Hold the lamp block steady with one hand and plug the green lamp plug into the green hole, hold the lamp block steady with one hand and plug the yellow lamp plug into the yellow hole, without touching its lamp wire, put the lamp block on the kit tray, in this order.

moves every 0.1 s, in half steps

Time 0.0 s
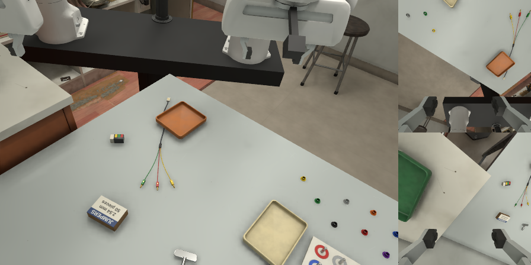C547 R415569351500600500600500495080e382484462 L536569362500600500400500505080e551477474

R500500500500500500468
R509510500504500500500
R524526502509498500500
R544546504515496502500
R557560505520494502500
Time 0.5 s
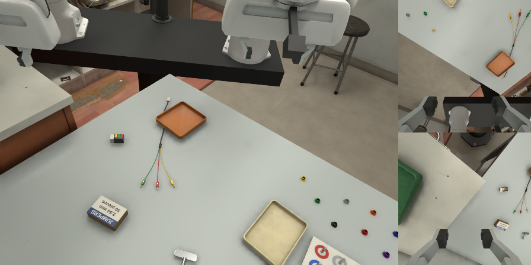C547 R422576352499600509600501497048e384487457 L536569362500600500400500505080e551477474

R563568503522494501500
R563570503522494501500
R564568504522494501500
R566570505523494499500
R564570504523494499500
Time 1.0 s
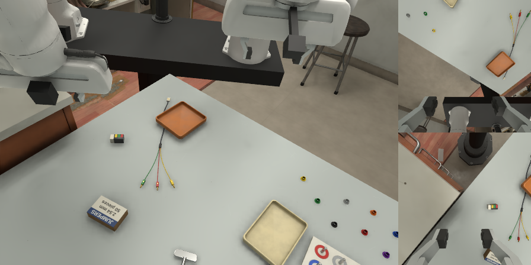C547 R438593353497596528600502503048e392501441 L536569362500600500400500505080e551477474

R562570505523494499500
R564568504523494499500
R564568504523496499500
R555560504521496500500
R542546503516496500500
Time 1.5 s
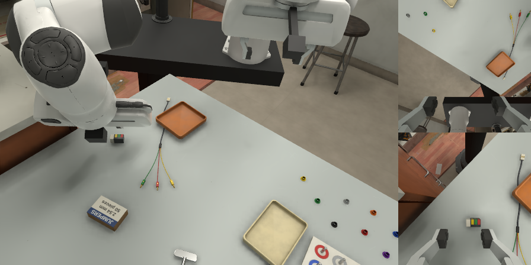C547 R455612354495587548600501508048e402526427 L536569362500600500400500505080e551477474

R527528501510498499500
R517518503505500498500
R508510502503500499500
hold
hold
hold
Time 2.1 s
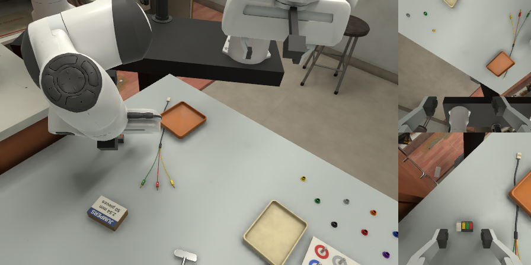C547 R460616355495585553600500510048e405536425 L536569362500600500400500505080e551477474

hold
R499512497500502500500
R499524497500504500500
R498528499500504500500
R500520500
R500516500
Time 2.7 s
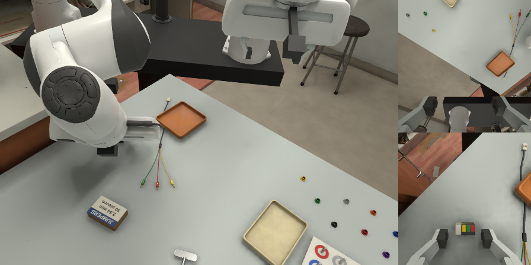C547 R459621355496585553600500507048e405538425 L536569362500600500400500505080e551477474

R500514500
R500508500
R502504501
R500502500
hold
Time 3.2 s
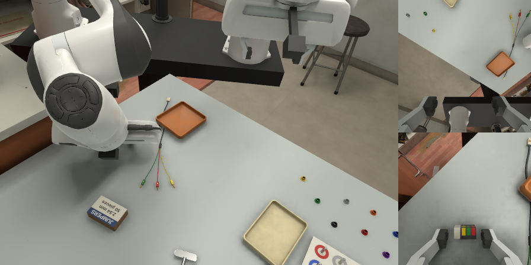C547 R459623355496585553600500507048e405539424 L536569362500600500400500505080e551477474

hold
R500500500500500500460
R500500500500500500460
R500500500500500500460
hold
hold
R500500500500500500467
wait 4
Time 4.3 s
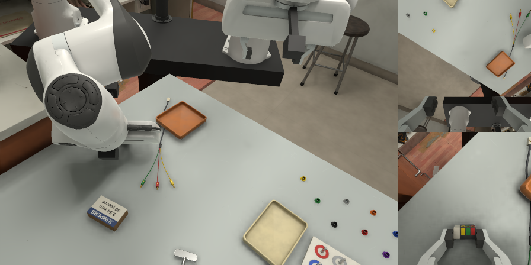C547 R459624355496585553600500507029e405539424 L536569362500600500400500505080e551477474

R500490500 L500500500500500500460
R500478500500502500500 L498502499500500500460
R498468496502510501500 L488512493500502500460
R491464495507520504500 L472524484500504500460
R485458494512534507500 L454542472500506500464
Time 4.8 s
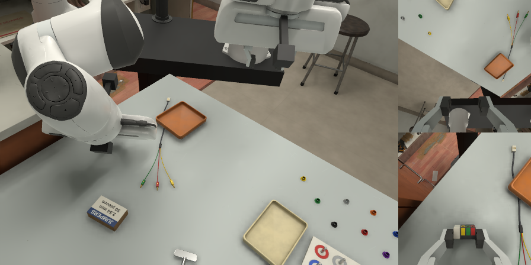C547 R458616354500583556600503495029e404536424 L532573359500600500400500507040e550477470

R481452494514546508500 L440554464500508500500
R479452493517550510500 L431562459498508499500
R478454494522550510500 L431564459498508499500
R480456495525550509500 L428564457500508500500
R475458495526550510500 L428562457499508502500
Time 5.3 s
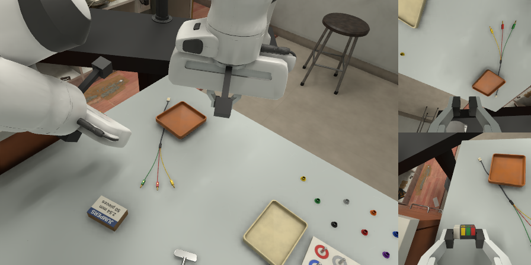C547 R452603352522573565585518451029e397533423 L513590348501600501401500514012e544485451

R476462498530548512500 L427562459497508501500
R478462499533544512500 L427562459497508501500
R479464497533542512500 L425562458499508502500
R477466496536542514500 L426560456499508502500
R479466497538540515500 L426558456497510501500
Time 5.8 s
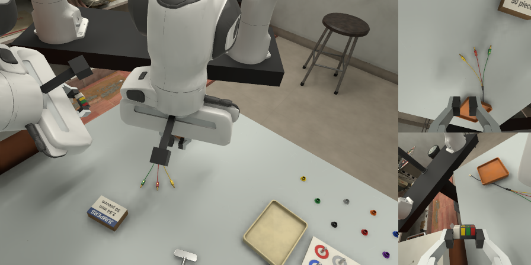C547 R446593352542556571554547431029e389532421 L492607336500600501402500522012e536499434

R480468495539536513500 L429556460498510499500
R483472497533528512500 L440546468500508500500
R488482498525518509500 L458534474499506502500
R494488499515512506500 L475520483497504501500
R497494498508506502500 L485510489497502501500
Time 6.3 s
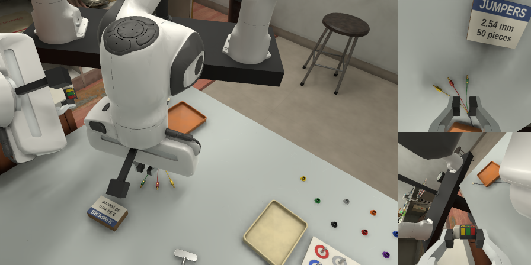C547 R443587351553543573534568435029e384533420 L479617329501600501404500528012e529513424

L493502496
L499500497
hold
hold
hold
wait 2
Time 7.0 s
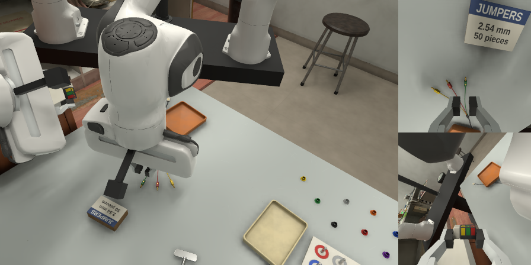C547 R443587351553543573534568435029e384533420 L479617329500600500404500528012e528513424

L500514500
L498528499500502500500
L498534499
L498526499
L498518499
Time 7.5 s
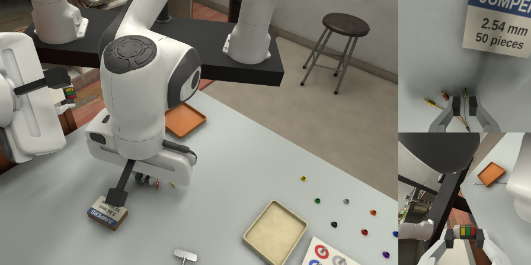C547 R443587351553543573534568435029e384533420 L479623328500600500404500529012e528517422

L500516500
L500510500
L500500500
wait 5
L500498500
L500496500500500500488
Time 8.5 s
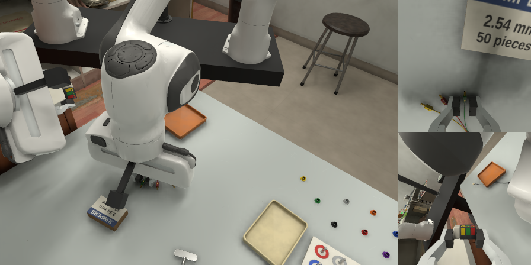C547 R443587351553543573534568435029e384533420 L479625328500600500404500529012e527518421

hold
hold
hold
hold
hold
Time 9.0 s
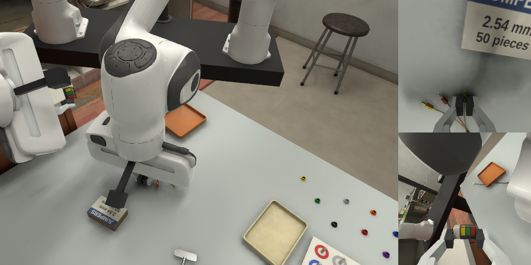C547 R443587351553543573534568435029e384533420 L479624328500600500404500529004e527517422

hold
hold
L499490502
L502478505498502499500
R505504503 L507466516489516496500
R511510504 L514466528480530491500
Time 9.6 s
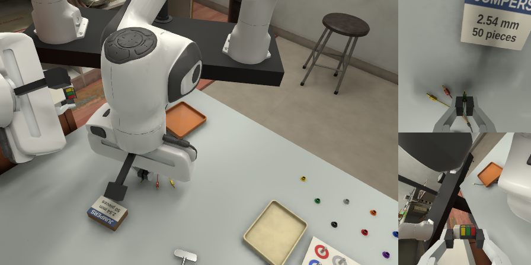C547 R443588351553543573534568435029e384533420 L479620330501600496406503534004e528513424

R520516505 L517468539472540484500
R526518503 L518470545469546478500
R532520504498498499500 L514470549467546472500
R536522502 L511470550468544471500
R540526502 L508472551470544467500
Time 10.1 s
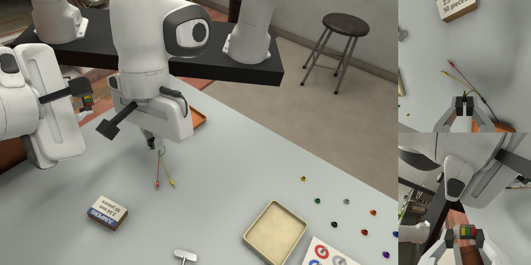C547 R450592352552543574535567435029e387537419 L483612341513594467428531562004e526497440

R545526505500502500500 L507474548472542464500
R551526508 L505474544473540459500
R553528507 L505476540475538456500
R558530512 L504478534477534452500
R554528514 L503480527478530450500
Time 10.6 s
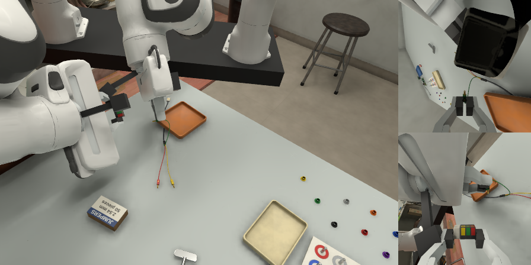C547 R463600354552543573535568435029e394544419 L485605354525573437475568569004e522490454

R545522514500502500500 L501484519483522458500
R534516510 L503488511487514470500
R519512506 L502492505491508479500
R511508504 L501496503495504488500
hold
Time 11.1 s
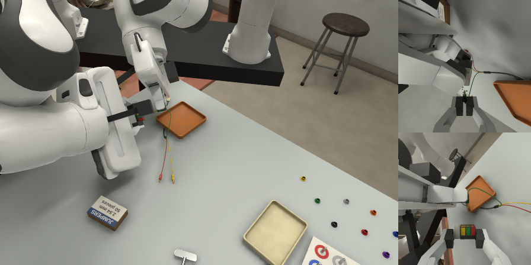C547 R473605357553543573534568435029e397546420 L485601358533555423510579561004e520489458

L500500500498500499500
hold
hold
R500500500
hold
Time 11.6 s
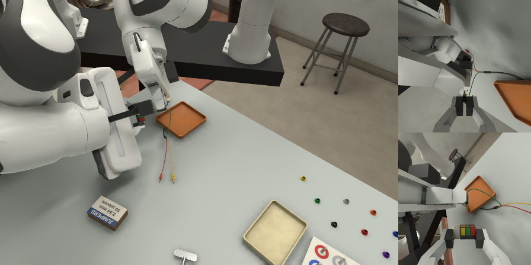C547 R473605357553543573534568435029e397545420 L485601358533554423510579560004e520489458

hold
hold
hold
hold
hold
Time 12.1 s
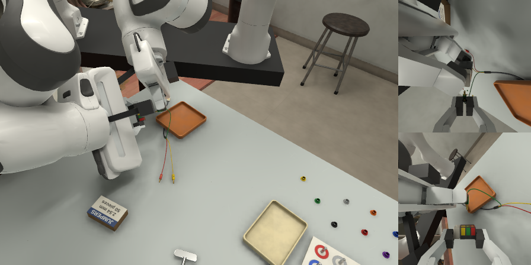C547 R473605357553543573534568435029e397545420 L485601358533554423510579560004e520489458

hold
hold
hold
hold
hold
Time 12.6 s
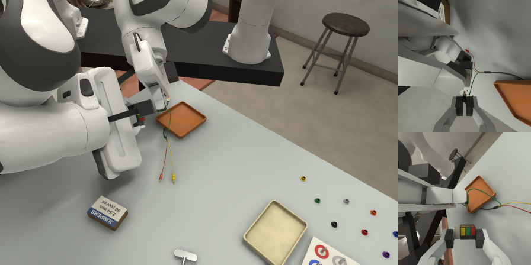C547 R473605357553543573534568435029e397545420 L485601358533554423510579560004e520489458

L495502497
L487504495
L484506496
L484504496
L486504497
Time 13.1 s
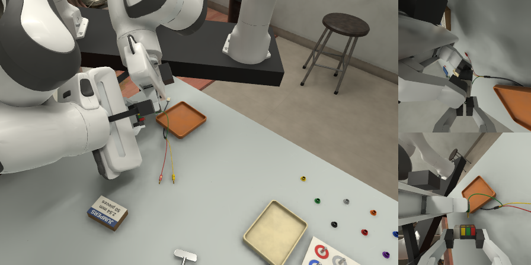C547 R473605357553543573534568435029e397545420 L482602357533554423510579560004e518490457

L489504499
L491502500
L491500500
R502500501 L492502498
L494502499
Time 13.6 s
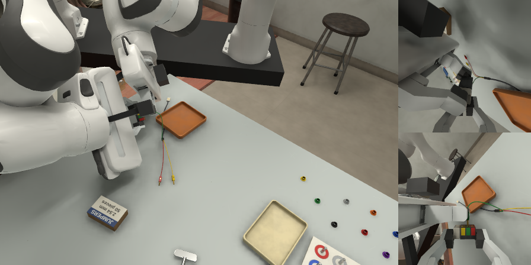C547 R473605357553543573534568435029e397545420 L480603357533554423510579560004e516491456

R503498502 L492502498
R505498503 L491502500
hold
L496502500
hold
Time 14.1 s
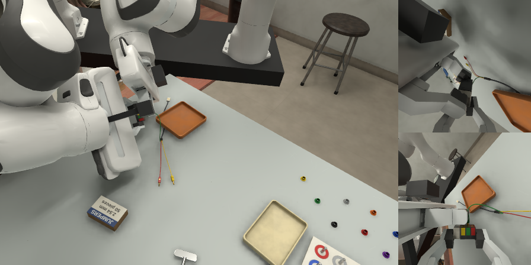C547 R473605357553544573534568435029e397545420 L479603356533554423510579560004e516492456

hold
hold
R510496503 L492502498
R511496504 L489504499
R511496504501498498500 L487504499
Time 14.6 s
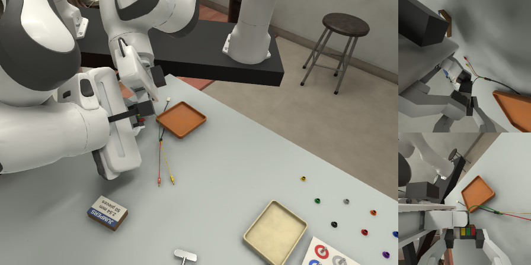C547 R473605357553544573534568435029e397546420 L478604356533554423510579560004e515492456

R510496503 L488502500
hold
R512494507501500498500
L490502501
hold
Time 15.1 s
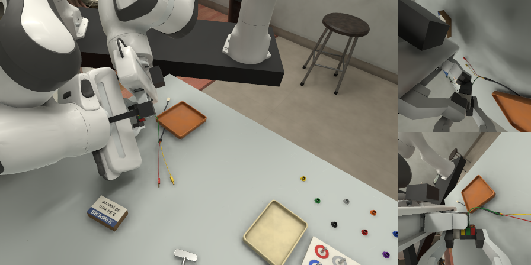C547 R473605357553543573534568435029e397546420 L478604356534554423510579560004e515493455

hold
R507496504 L495500502
R502498504 L499498502
R501498503
R498498499 L502498501
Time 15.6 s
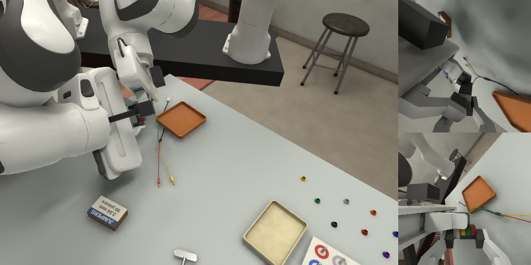C547 R473605357553543573534568435029e397546420 L478604356533554423510579560004e515492456

R498500499
hold
hold
L500500500
L498500499500500500510
L498500499500500500508
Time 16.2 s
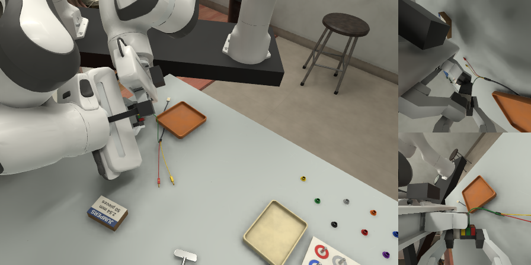C547 R473605357553543573534568435029e397546420 L478604356533554423510579560004e515492456

hold
hold
hold
hold
L501498503
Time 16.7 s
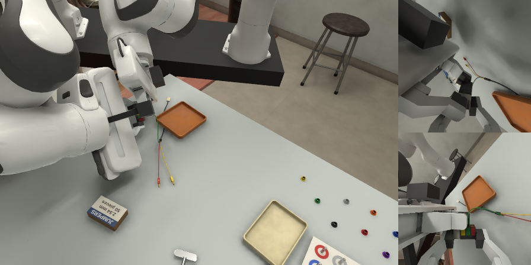C547 R473605357553543573534568435029e397546420 L478604356533554423510579560012e515492456

L502494508
L503488515
R499500502497500501500 L514484520502498504500
R497500501495502502500 L531482518502494513500
R495500502487508502500 L546492496506484531500
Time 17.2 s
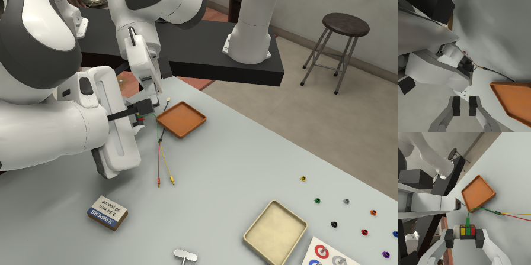C547 R473605357554545571533566433029e397543420 L482600360531558424502579561012e520488459

R488500505481514505500 L552506477509476549500
R484498505477516508500 L557514468512470555500
R487498506477516508500 L554516469514468556500
R489500507480518507500 L553516468515466555500
R490500510482520508500 L552516470516464553500
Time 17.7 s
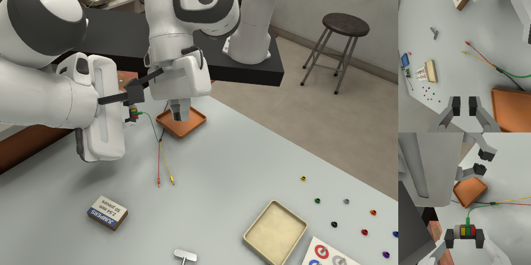C547 R469605359561560552518553417029e394519428 L497604352516578440446558561012e529487453

R492498509483520506500 L546518471518462549500
R494500510483518506500 L542518471517460547500
R496502511484518505500 L535518471518458545500
R499502511482520504500 L529518473520456541500
R497504510483520502500 L523518472522452538500
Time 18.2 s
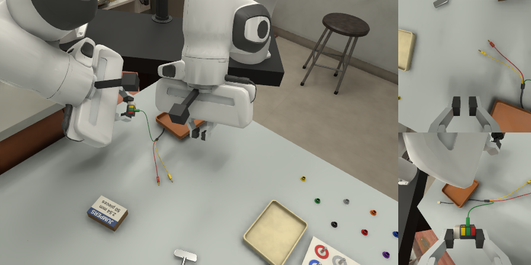C547 R468605362566570528499539408029e394505437 L507608345501592460409517537012e537490444

R500508512483518502500 L516518472523450532500
R501512510483518502500 L506518473524448527500
R506514510481516501500 L493518475526446524500
R507518508479514500500 L483518474527446518500
R508522507479512500500 L472516473526444510500
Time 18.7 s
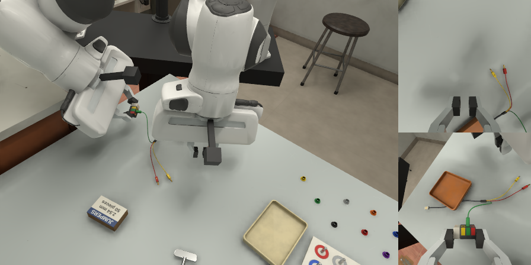C547 R469609364569573504484521404029e394499443 L506614337494598482401491486012e542496435

R509528505477510501500 L456514473525442505500
R510530503477506501500 L447514472523446499500
R510528503479504500500 L450512479518456496500
R506522501485502503500 L461508484512468495500
R506514501490500501500 L474502490507480495500
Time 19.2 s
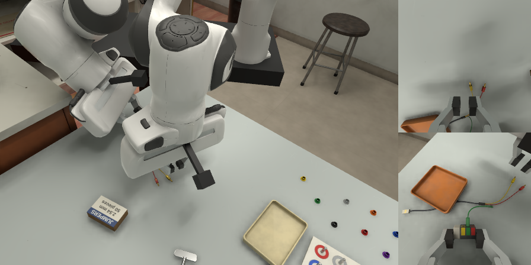C547 R471616365568572488479503402029e396502442 L494617332499600498416498446012e533506428

R504508500495500502500 L483502493504490498500
R500504500
L498500499500500500500
hold
hold
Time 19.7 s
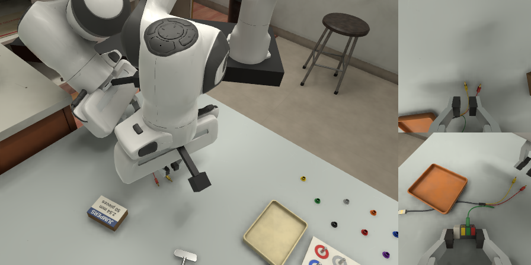C547 R471617365568572486479501402029e397502441 L492617331500600500418500442012e531508427

hold
hold
hold
L500502500500498500500
L499512502500488500500
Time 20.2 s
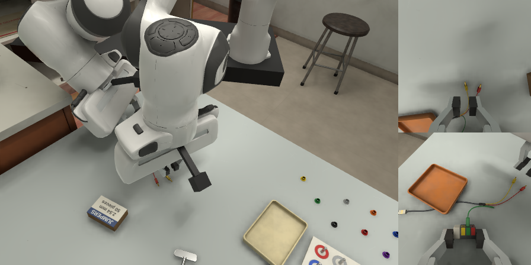C547 R471617365568572486479501402029e397502441 L492617331500600500420500441012e531508427

L495524504500478500500
L493526505500480500500
L495522504500486500500
L499516502500492500500
L500514500
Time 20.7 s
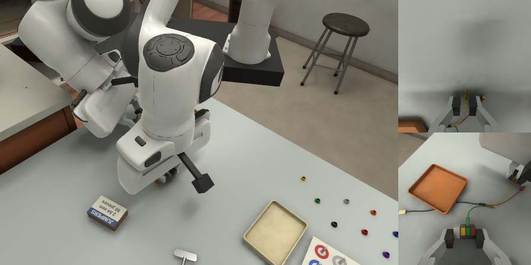C547 R471617365568572486479501402029e397502441 L491623332500600501429500430012e529511425

L498510499e506506494
Le511504493
L500502500
L495500502e506500497
Le506500497
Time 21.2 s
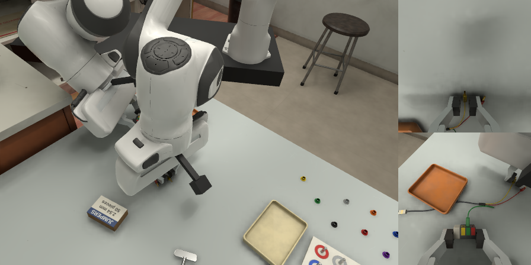C547 R471617365568572486479501402029e397502441 L490624332500600500429500430012e531512424

L500500500
hold
hold
L500500500500500500488
hold
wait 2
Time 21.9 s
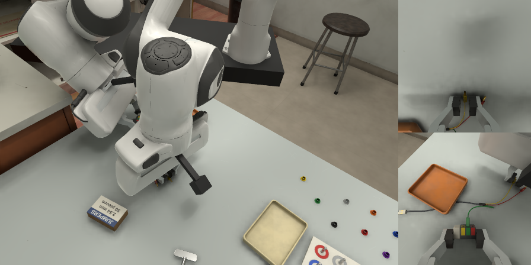C547 R471617365568572486479501402029e397502441 L490624332500600500429500430008e531512424

hold
hold
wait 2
L499490502
R500498500 L501478503498502499500
R492486502502496501500 L513474505495518497500
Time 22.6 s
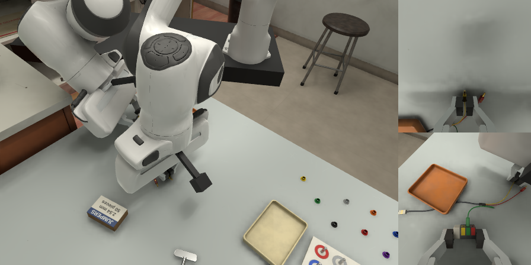C547 R471617365568572486479501402029e397502441 L490623332500600500429500430004e531510425

R485472503504492500500 L531478511491534495500
R481464501508488502500 L540484514488546493500
R482464499510486503500 L539486516485554489500
R481468496510484503500 L533488519486556485500
R481474496511482501500 L525486521484556484500
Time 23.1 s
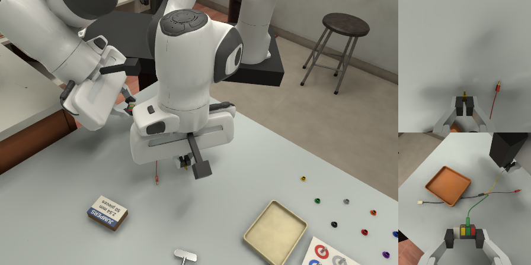C547 R466608365567574499491507401029e394497445 L499617336506599486405501470004e536501431

R485480494513482501500 L517484523481554480500
R489484491515482502500 L511484525483552477500
R491490492515482502500 L502482524483552474500
R493494489514482499500 L498482524484550472500
R497498489517482498500 L491480527483550470500
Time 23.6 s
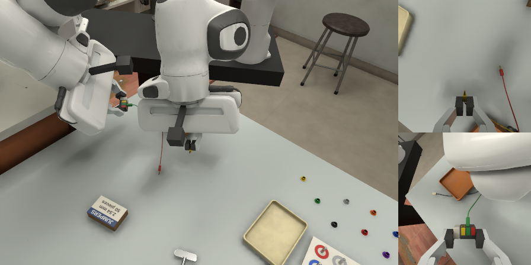C547 R464604363564574519506520402029e392500442 L502613342514593466403520515004e534494440

R500500488517482498500 L487480527483548465500
R503500490519482499500 L484482528484546463500
R507502488520484497500 L480480528486544460500
R510504487520484497500 L479480529487540458500
R511504488523484497500 L473476528486538455500
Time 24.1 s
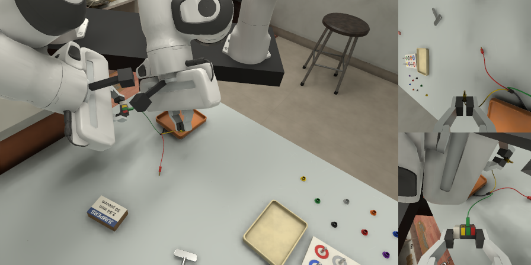C547 R464604360560568543523537410029e393511433 L498607350524579444432555548004e529490449

R516502488523484497500 L473480528488536452500
R519504490523484497500 L470480529489534450500
R523502492524486498500 L472480530490532448500
R526500494526488499500 L474480526490528448500
R524498495522490498500 L477486519494520458500
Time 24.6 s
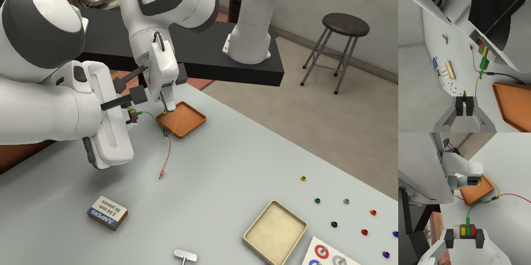C547 R470605357551554567537557426029e396533423 L489601358535556425489582556004e524487456

R520498497515492497500 L484490516495512468500
R514498499510496499500 L491494511498506478500
R509500500507498499500 L494498506500504488500
hold
R502500501 L500500500
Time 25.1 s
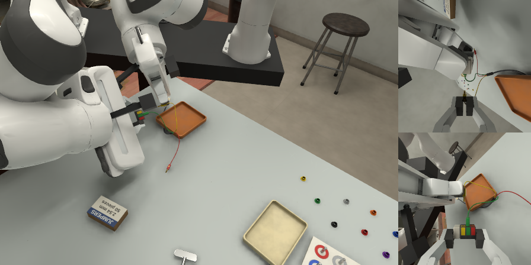C547 R473605357548547574540563433029e398547420 L487599361539548421508583554004e522488458

hold
hold
hold
hold
hold
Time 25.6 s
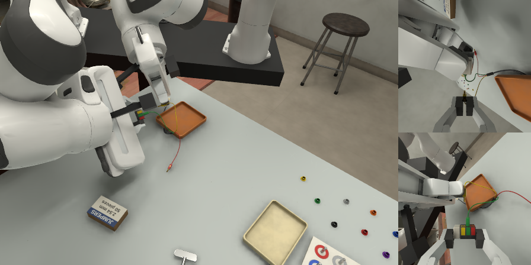C547 R473604357549547574540563433029e398546420 L487599361539548421508583554004e522488458

L500500500498500499500
hold
L494502499
L483502497
L475504495
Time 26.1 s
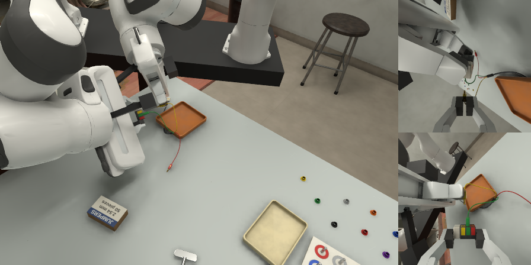C547 R473604357549547574540563433029e398546420 L485600360539547421508584554004e521488457

L472506493
L476508493
L482504495
L489504496
L490502497
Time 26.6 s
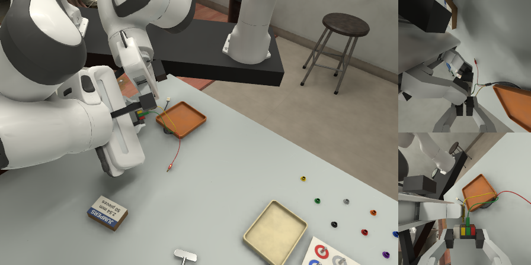C547 R473604357549547574540563433029e398546420 L480601359539547421508584554004e518491455

R502500501 L492500498
L494500499
R504500500 L492502498
R506500501 L492502498
L491502500
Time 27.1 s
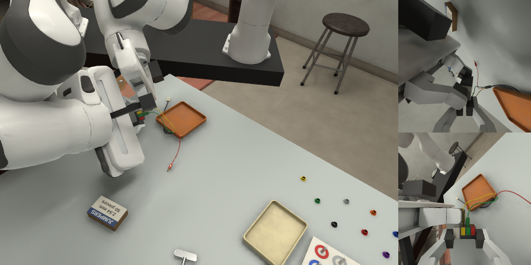C547 R473604357549547573540563433029e398547420 L478601358540547421508584554004e517492455

R507498504
hold
hold
R507498504 L489502499
R510496503 L486504497
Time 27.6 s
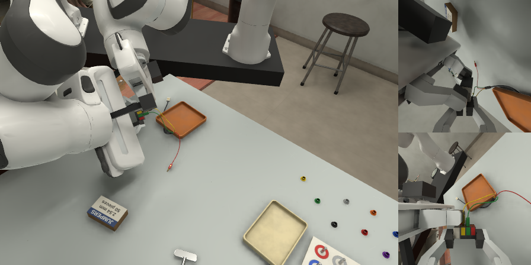C547 R473604357549547573539563433029e398546420 L478602358540547421508584554004e516492454

R511496504 L485502498
L487502499
R510496506
hold
hold
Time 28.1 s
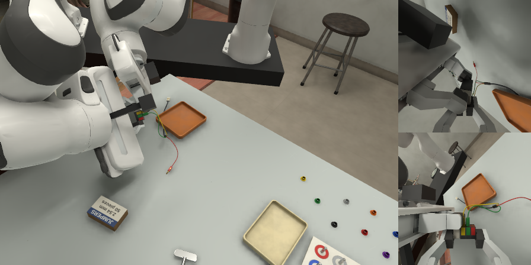C547 R473604357549548573539563433029e398547420 L477602357540547421508584554004e515493454

hold
R509498505 L495500502
R507498504 L500498504
R503500502 L501498503
R500500500 L501498503
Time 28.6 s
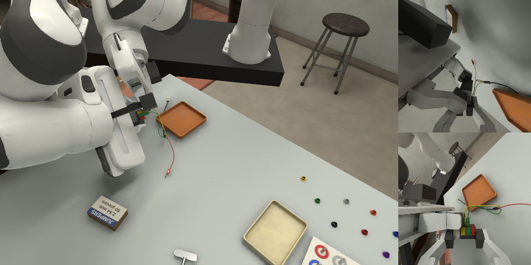C547 R473604357549547574540563433029e398546420 L477602358539547421508584554004e516492454

hold
R498500499
hold
R498502499
hold
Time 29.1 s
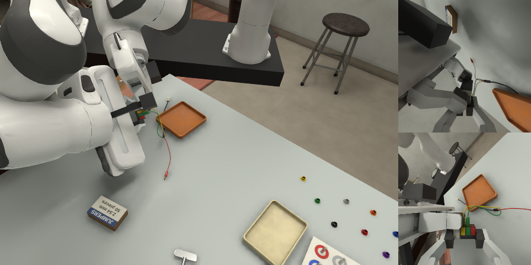C547 R473604357549547574540563433029e398546420 L477602358539547421508584554004e516492454

hold
hold
hold
hold
hold
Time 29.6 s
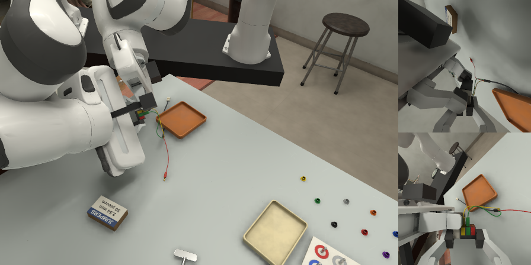C547 R473604357549547574540563433029e398546420 L477602358539547421508584554004e516492454

hold
hold
hold
hold
hold
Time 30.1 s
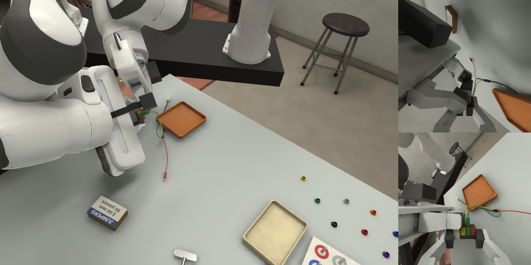C547 R473604357549547574540563433029e398546420 L477602358539547421508584554004e516492454

hold
hold
hold
hold
hold
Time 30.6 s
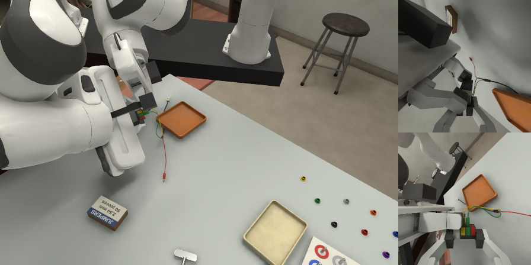C547 R473604357549547574540563433029e398546420 L477602358539547421508584554004e516492454

hold
hold
hold
hold
hold
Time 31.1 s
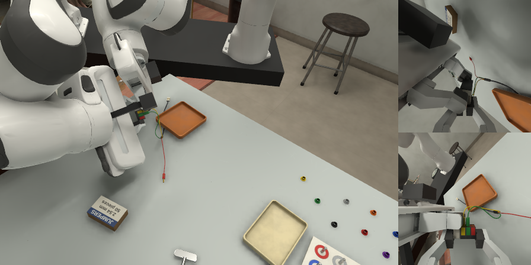C547 R473604357549547574540563433029e398546420 L477602358539547421508584554004e516492454

hold
hold
hold
L498500499
L497500501500500500510
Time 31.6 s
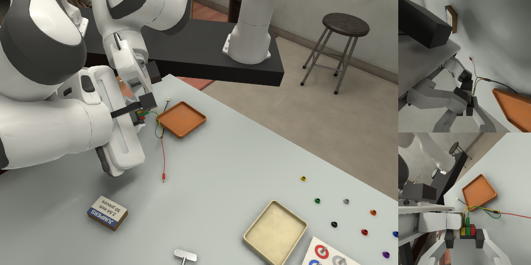C547 R473604357549547574540563433029e398546420 L477602358539547421508584554004e516492454

L497500501500500500508
hold
hold
hold
hold
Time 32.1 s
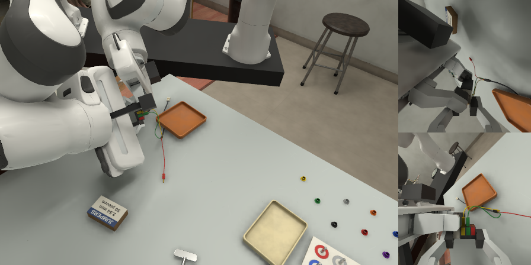C547 R473604357549547574540563433029e398546420 L477602358539547421508584554012e516492454

L502498501
L502494508
R500500500498500499500 L505488516
R498500495493498496500 L512482523502500501500
R496502486485496494500 L526476524
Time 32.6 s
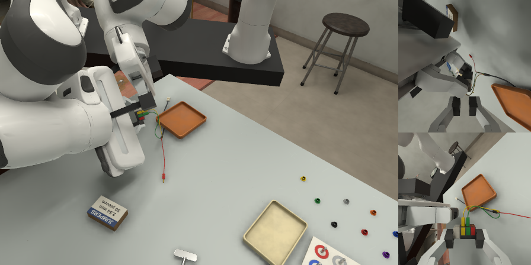C547 R473604356549548573541561432029e398546420 L478599361539547421508584554012e518490457

R495506476467490488500 L539474508504500505500
R495510465451482481500 L546476492507500508500
R495508460443476479500 L557472480507500511500
R495508465442474481500 L564468476510502510500
R499506469444470482500 L567464478512502511500
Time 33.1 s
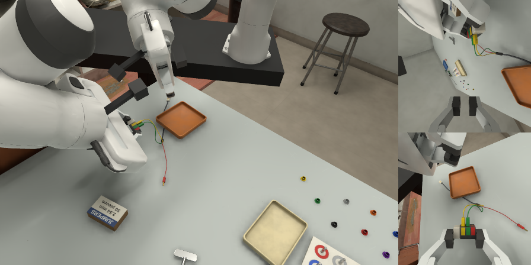C547 R471607349548566559560524424029e398536422 L490592360535554423503581558012e530483461

R501506473446466486500 L566464477513500510500
R503506479448464487500 L565464479514500508500
R505502482448462487500 L565464479514500508500
R507504488451460488500 L565462479514500508500
R509504492452458491500 L562464480515500506500
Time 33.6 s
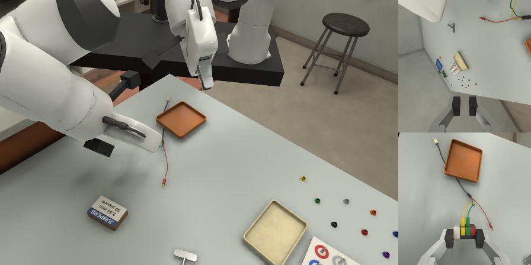C547 R473608342542584535585476454029e399526426 L510581354529567432497572569012e543479466

R512502495453454494500 L562462480515500506500
R513500498455452495500 L563460478516500504500
R513502501458452497500 L564460476516500504500
R514502503461450501500 L559462476516502504500
R517500507462448502500 L555466476516500504500
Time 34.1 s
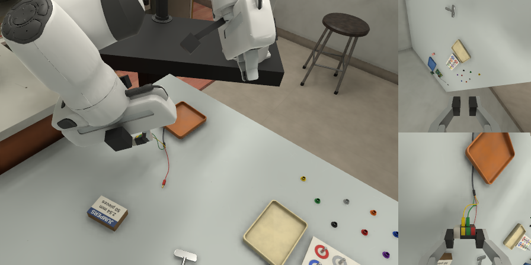C547 R476609342535592516592463512029e401519430 L527571348525578443495560580012e550477471

R517500510462448502500 L548470477516500504500
R516502512465446505500 L537476480512498502500
R519502515466446508500 L531480481511498501500
R520500518467446509500 L520488486
R517500519471444511500 L512492491503500502500
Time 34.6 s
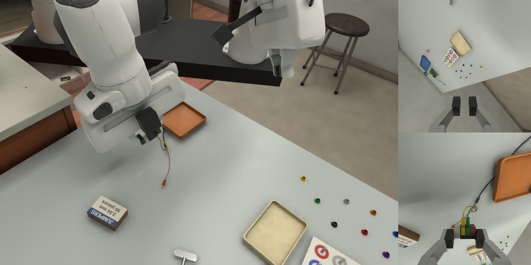C547 R481609345526597499571482568029e403514434 L537564342523585453493550587012e551477470

R520502521473444515500 L506498494
R519504523475446516500 L502498497500498500500
R518502524474444517500
R517500526475444520500
R518502529480444523500
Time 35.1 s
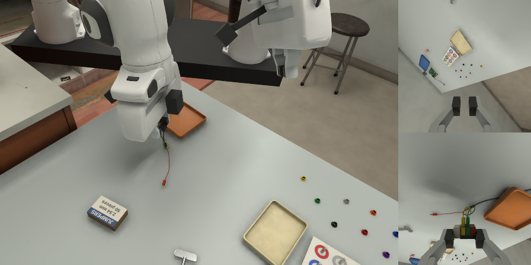C547 R486609352514598485524511596029e406511438 L538564342523586454492549587012e551477470

R518504529482444524500
R516504528482444527500
R517504530483446530500
R516506532485446531500
R515508534487446532500
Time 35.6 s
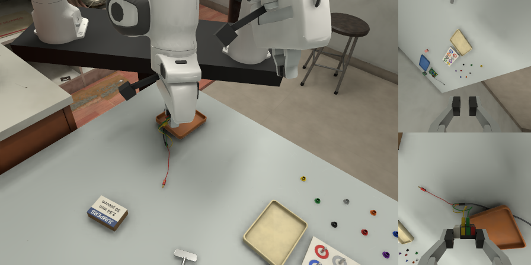C547 R491610360499596472465526590029e411509443 L537564342523586454492549587012e551477470

R512508532487448534500
R513506533488450537500
R511508534491452541500
R509510533492454542500
R506510526494464535500
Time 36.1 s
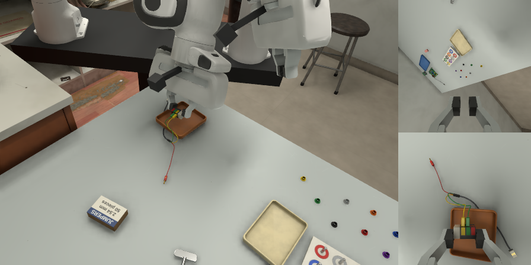C547 R494613369482589459420511558029e418509448 L537564342523586454492549587012e551477470

R504506521494474527500
R502504513497484517500
R501502507500492509500
R501502503
hold
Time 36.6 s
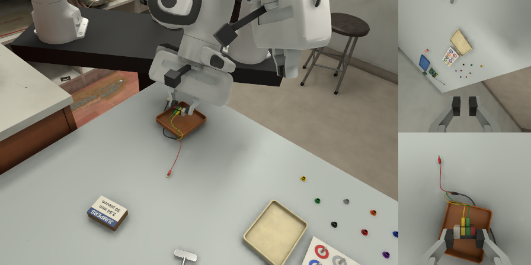C547 R494614372476585453411500546029e420510450 L538564342523586454492549587012e551477470

R500500500500500500500
hold
hold
hold
hold
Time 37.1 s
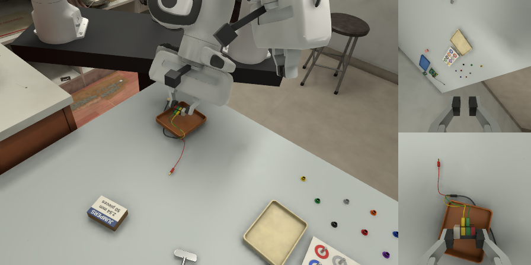C547 R495614372476585453411500546029e420510450 L537564342523586454492549587012e551477470

hold
hold
hold
hold
hold
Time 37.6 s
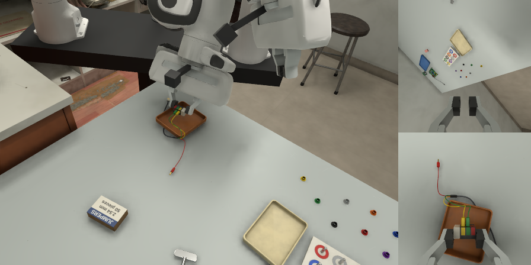C547 R495614372476585453411500546029e420510450 L537564342523586454492549587012e551477470

hold
hold
hold
hold
hold
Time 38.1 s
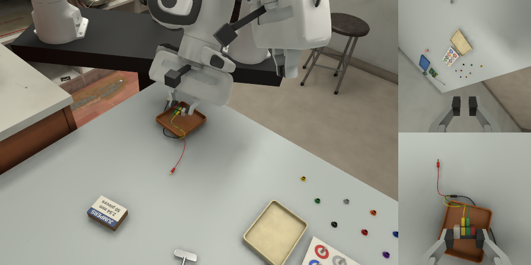C547 R495614372476585453411500546029e420510450 L537564342523586454492549587012e551477470

hold
hold
hold
hold
hold
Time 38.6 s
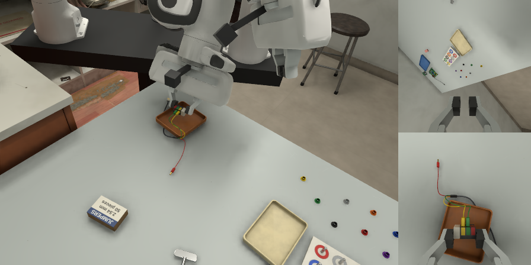C547 R495614372476585453411500546029e420510450 L537564342523586454492549587012e551477470

hold
hold
R500516500498498499500
R498530499
R497534498499498502500
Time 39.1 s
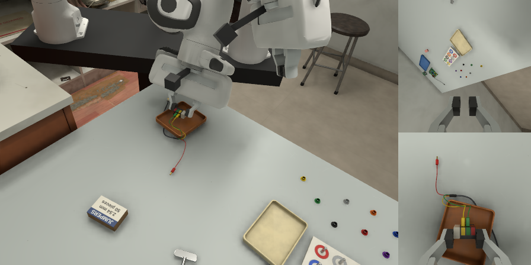C547 R494617372477585452411501545029e421511450 L537564342523586454492549587012e551477470

R499526497
R500520500
R500518500
R502510501
R502506501
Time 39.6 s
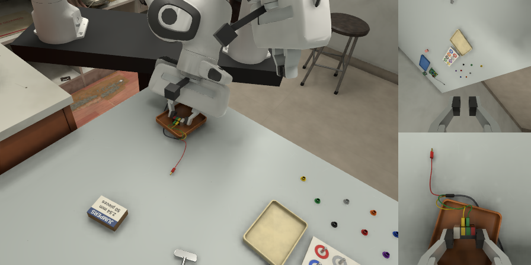C547 R494622372476584452410500545029e422514449 L537564342523586454492549587012e551477470

hold
hold
hold
R499504502
R499502502501500498510
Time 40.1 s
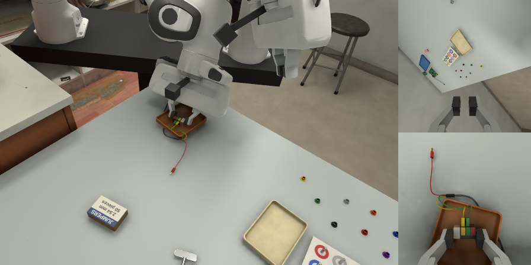C547 R494622372476584452410500544029e423514449 L537564342523586454492549587012e551477470

hold
R500502500
hold
hold
hold
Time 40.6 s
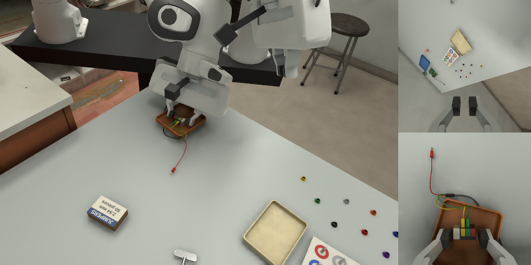C547 R494622372477585452410500544039e422514448 L537564342523586454492549587012e551477470

hold
R499492502
R501484503 L500500500500500500538
R504472505500500500500
R505466507
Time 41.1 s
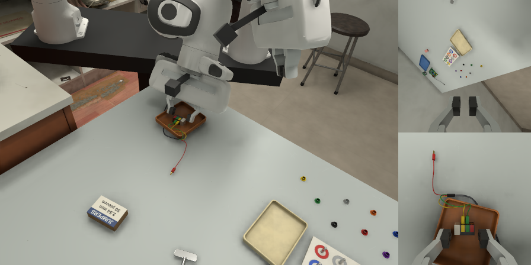C547 R495619373477585452410500544039e422512449 L538564342523586454492549587012e551477470

R504452509
R504444509500500500521
R504446509
R504458509
R502472504
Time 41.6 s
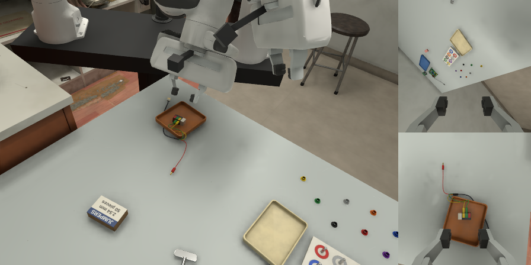C547 R496606375477585452410501544039e418505453 L538564342523586454492549587050e551477470

R502484501
R500494500
hold
hold
hold
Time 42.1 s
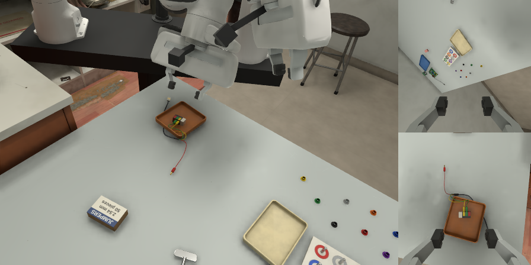C547 R496603376477585452410501544060e418504454 L537564342523586454492549587050e551477470

hold
hold
hold
hold
hold
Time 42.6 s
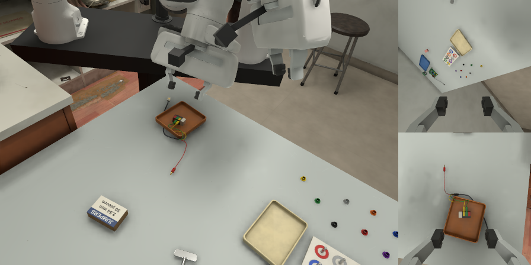C547 R496604376477585452410500544060e418504454 L537564342523586454492549587050e551477470

done
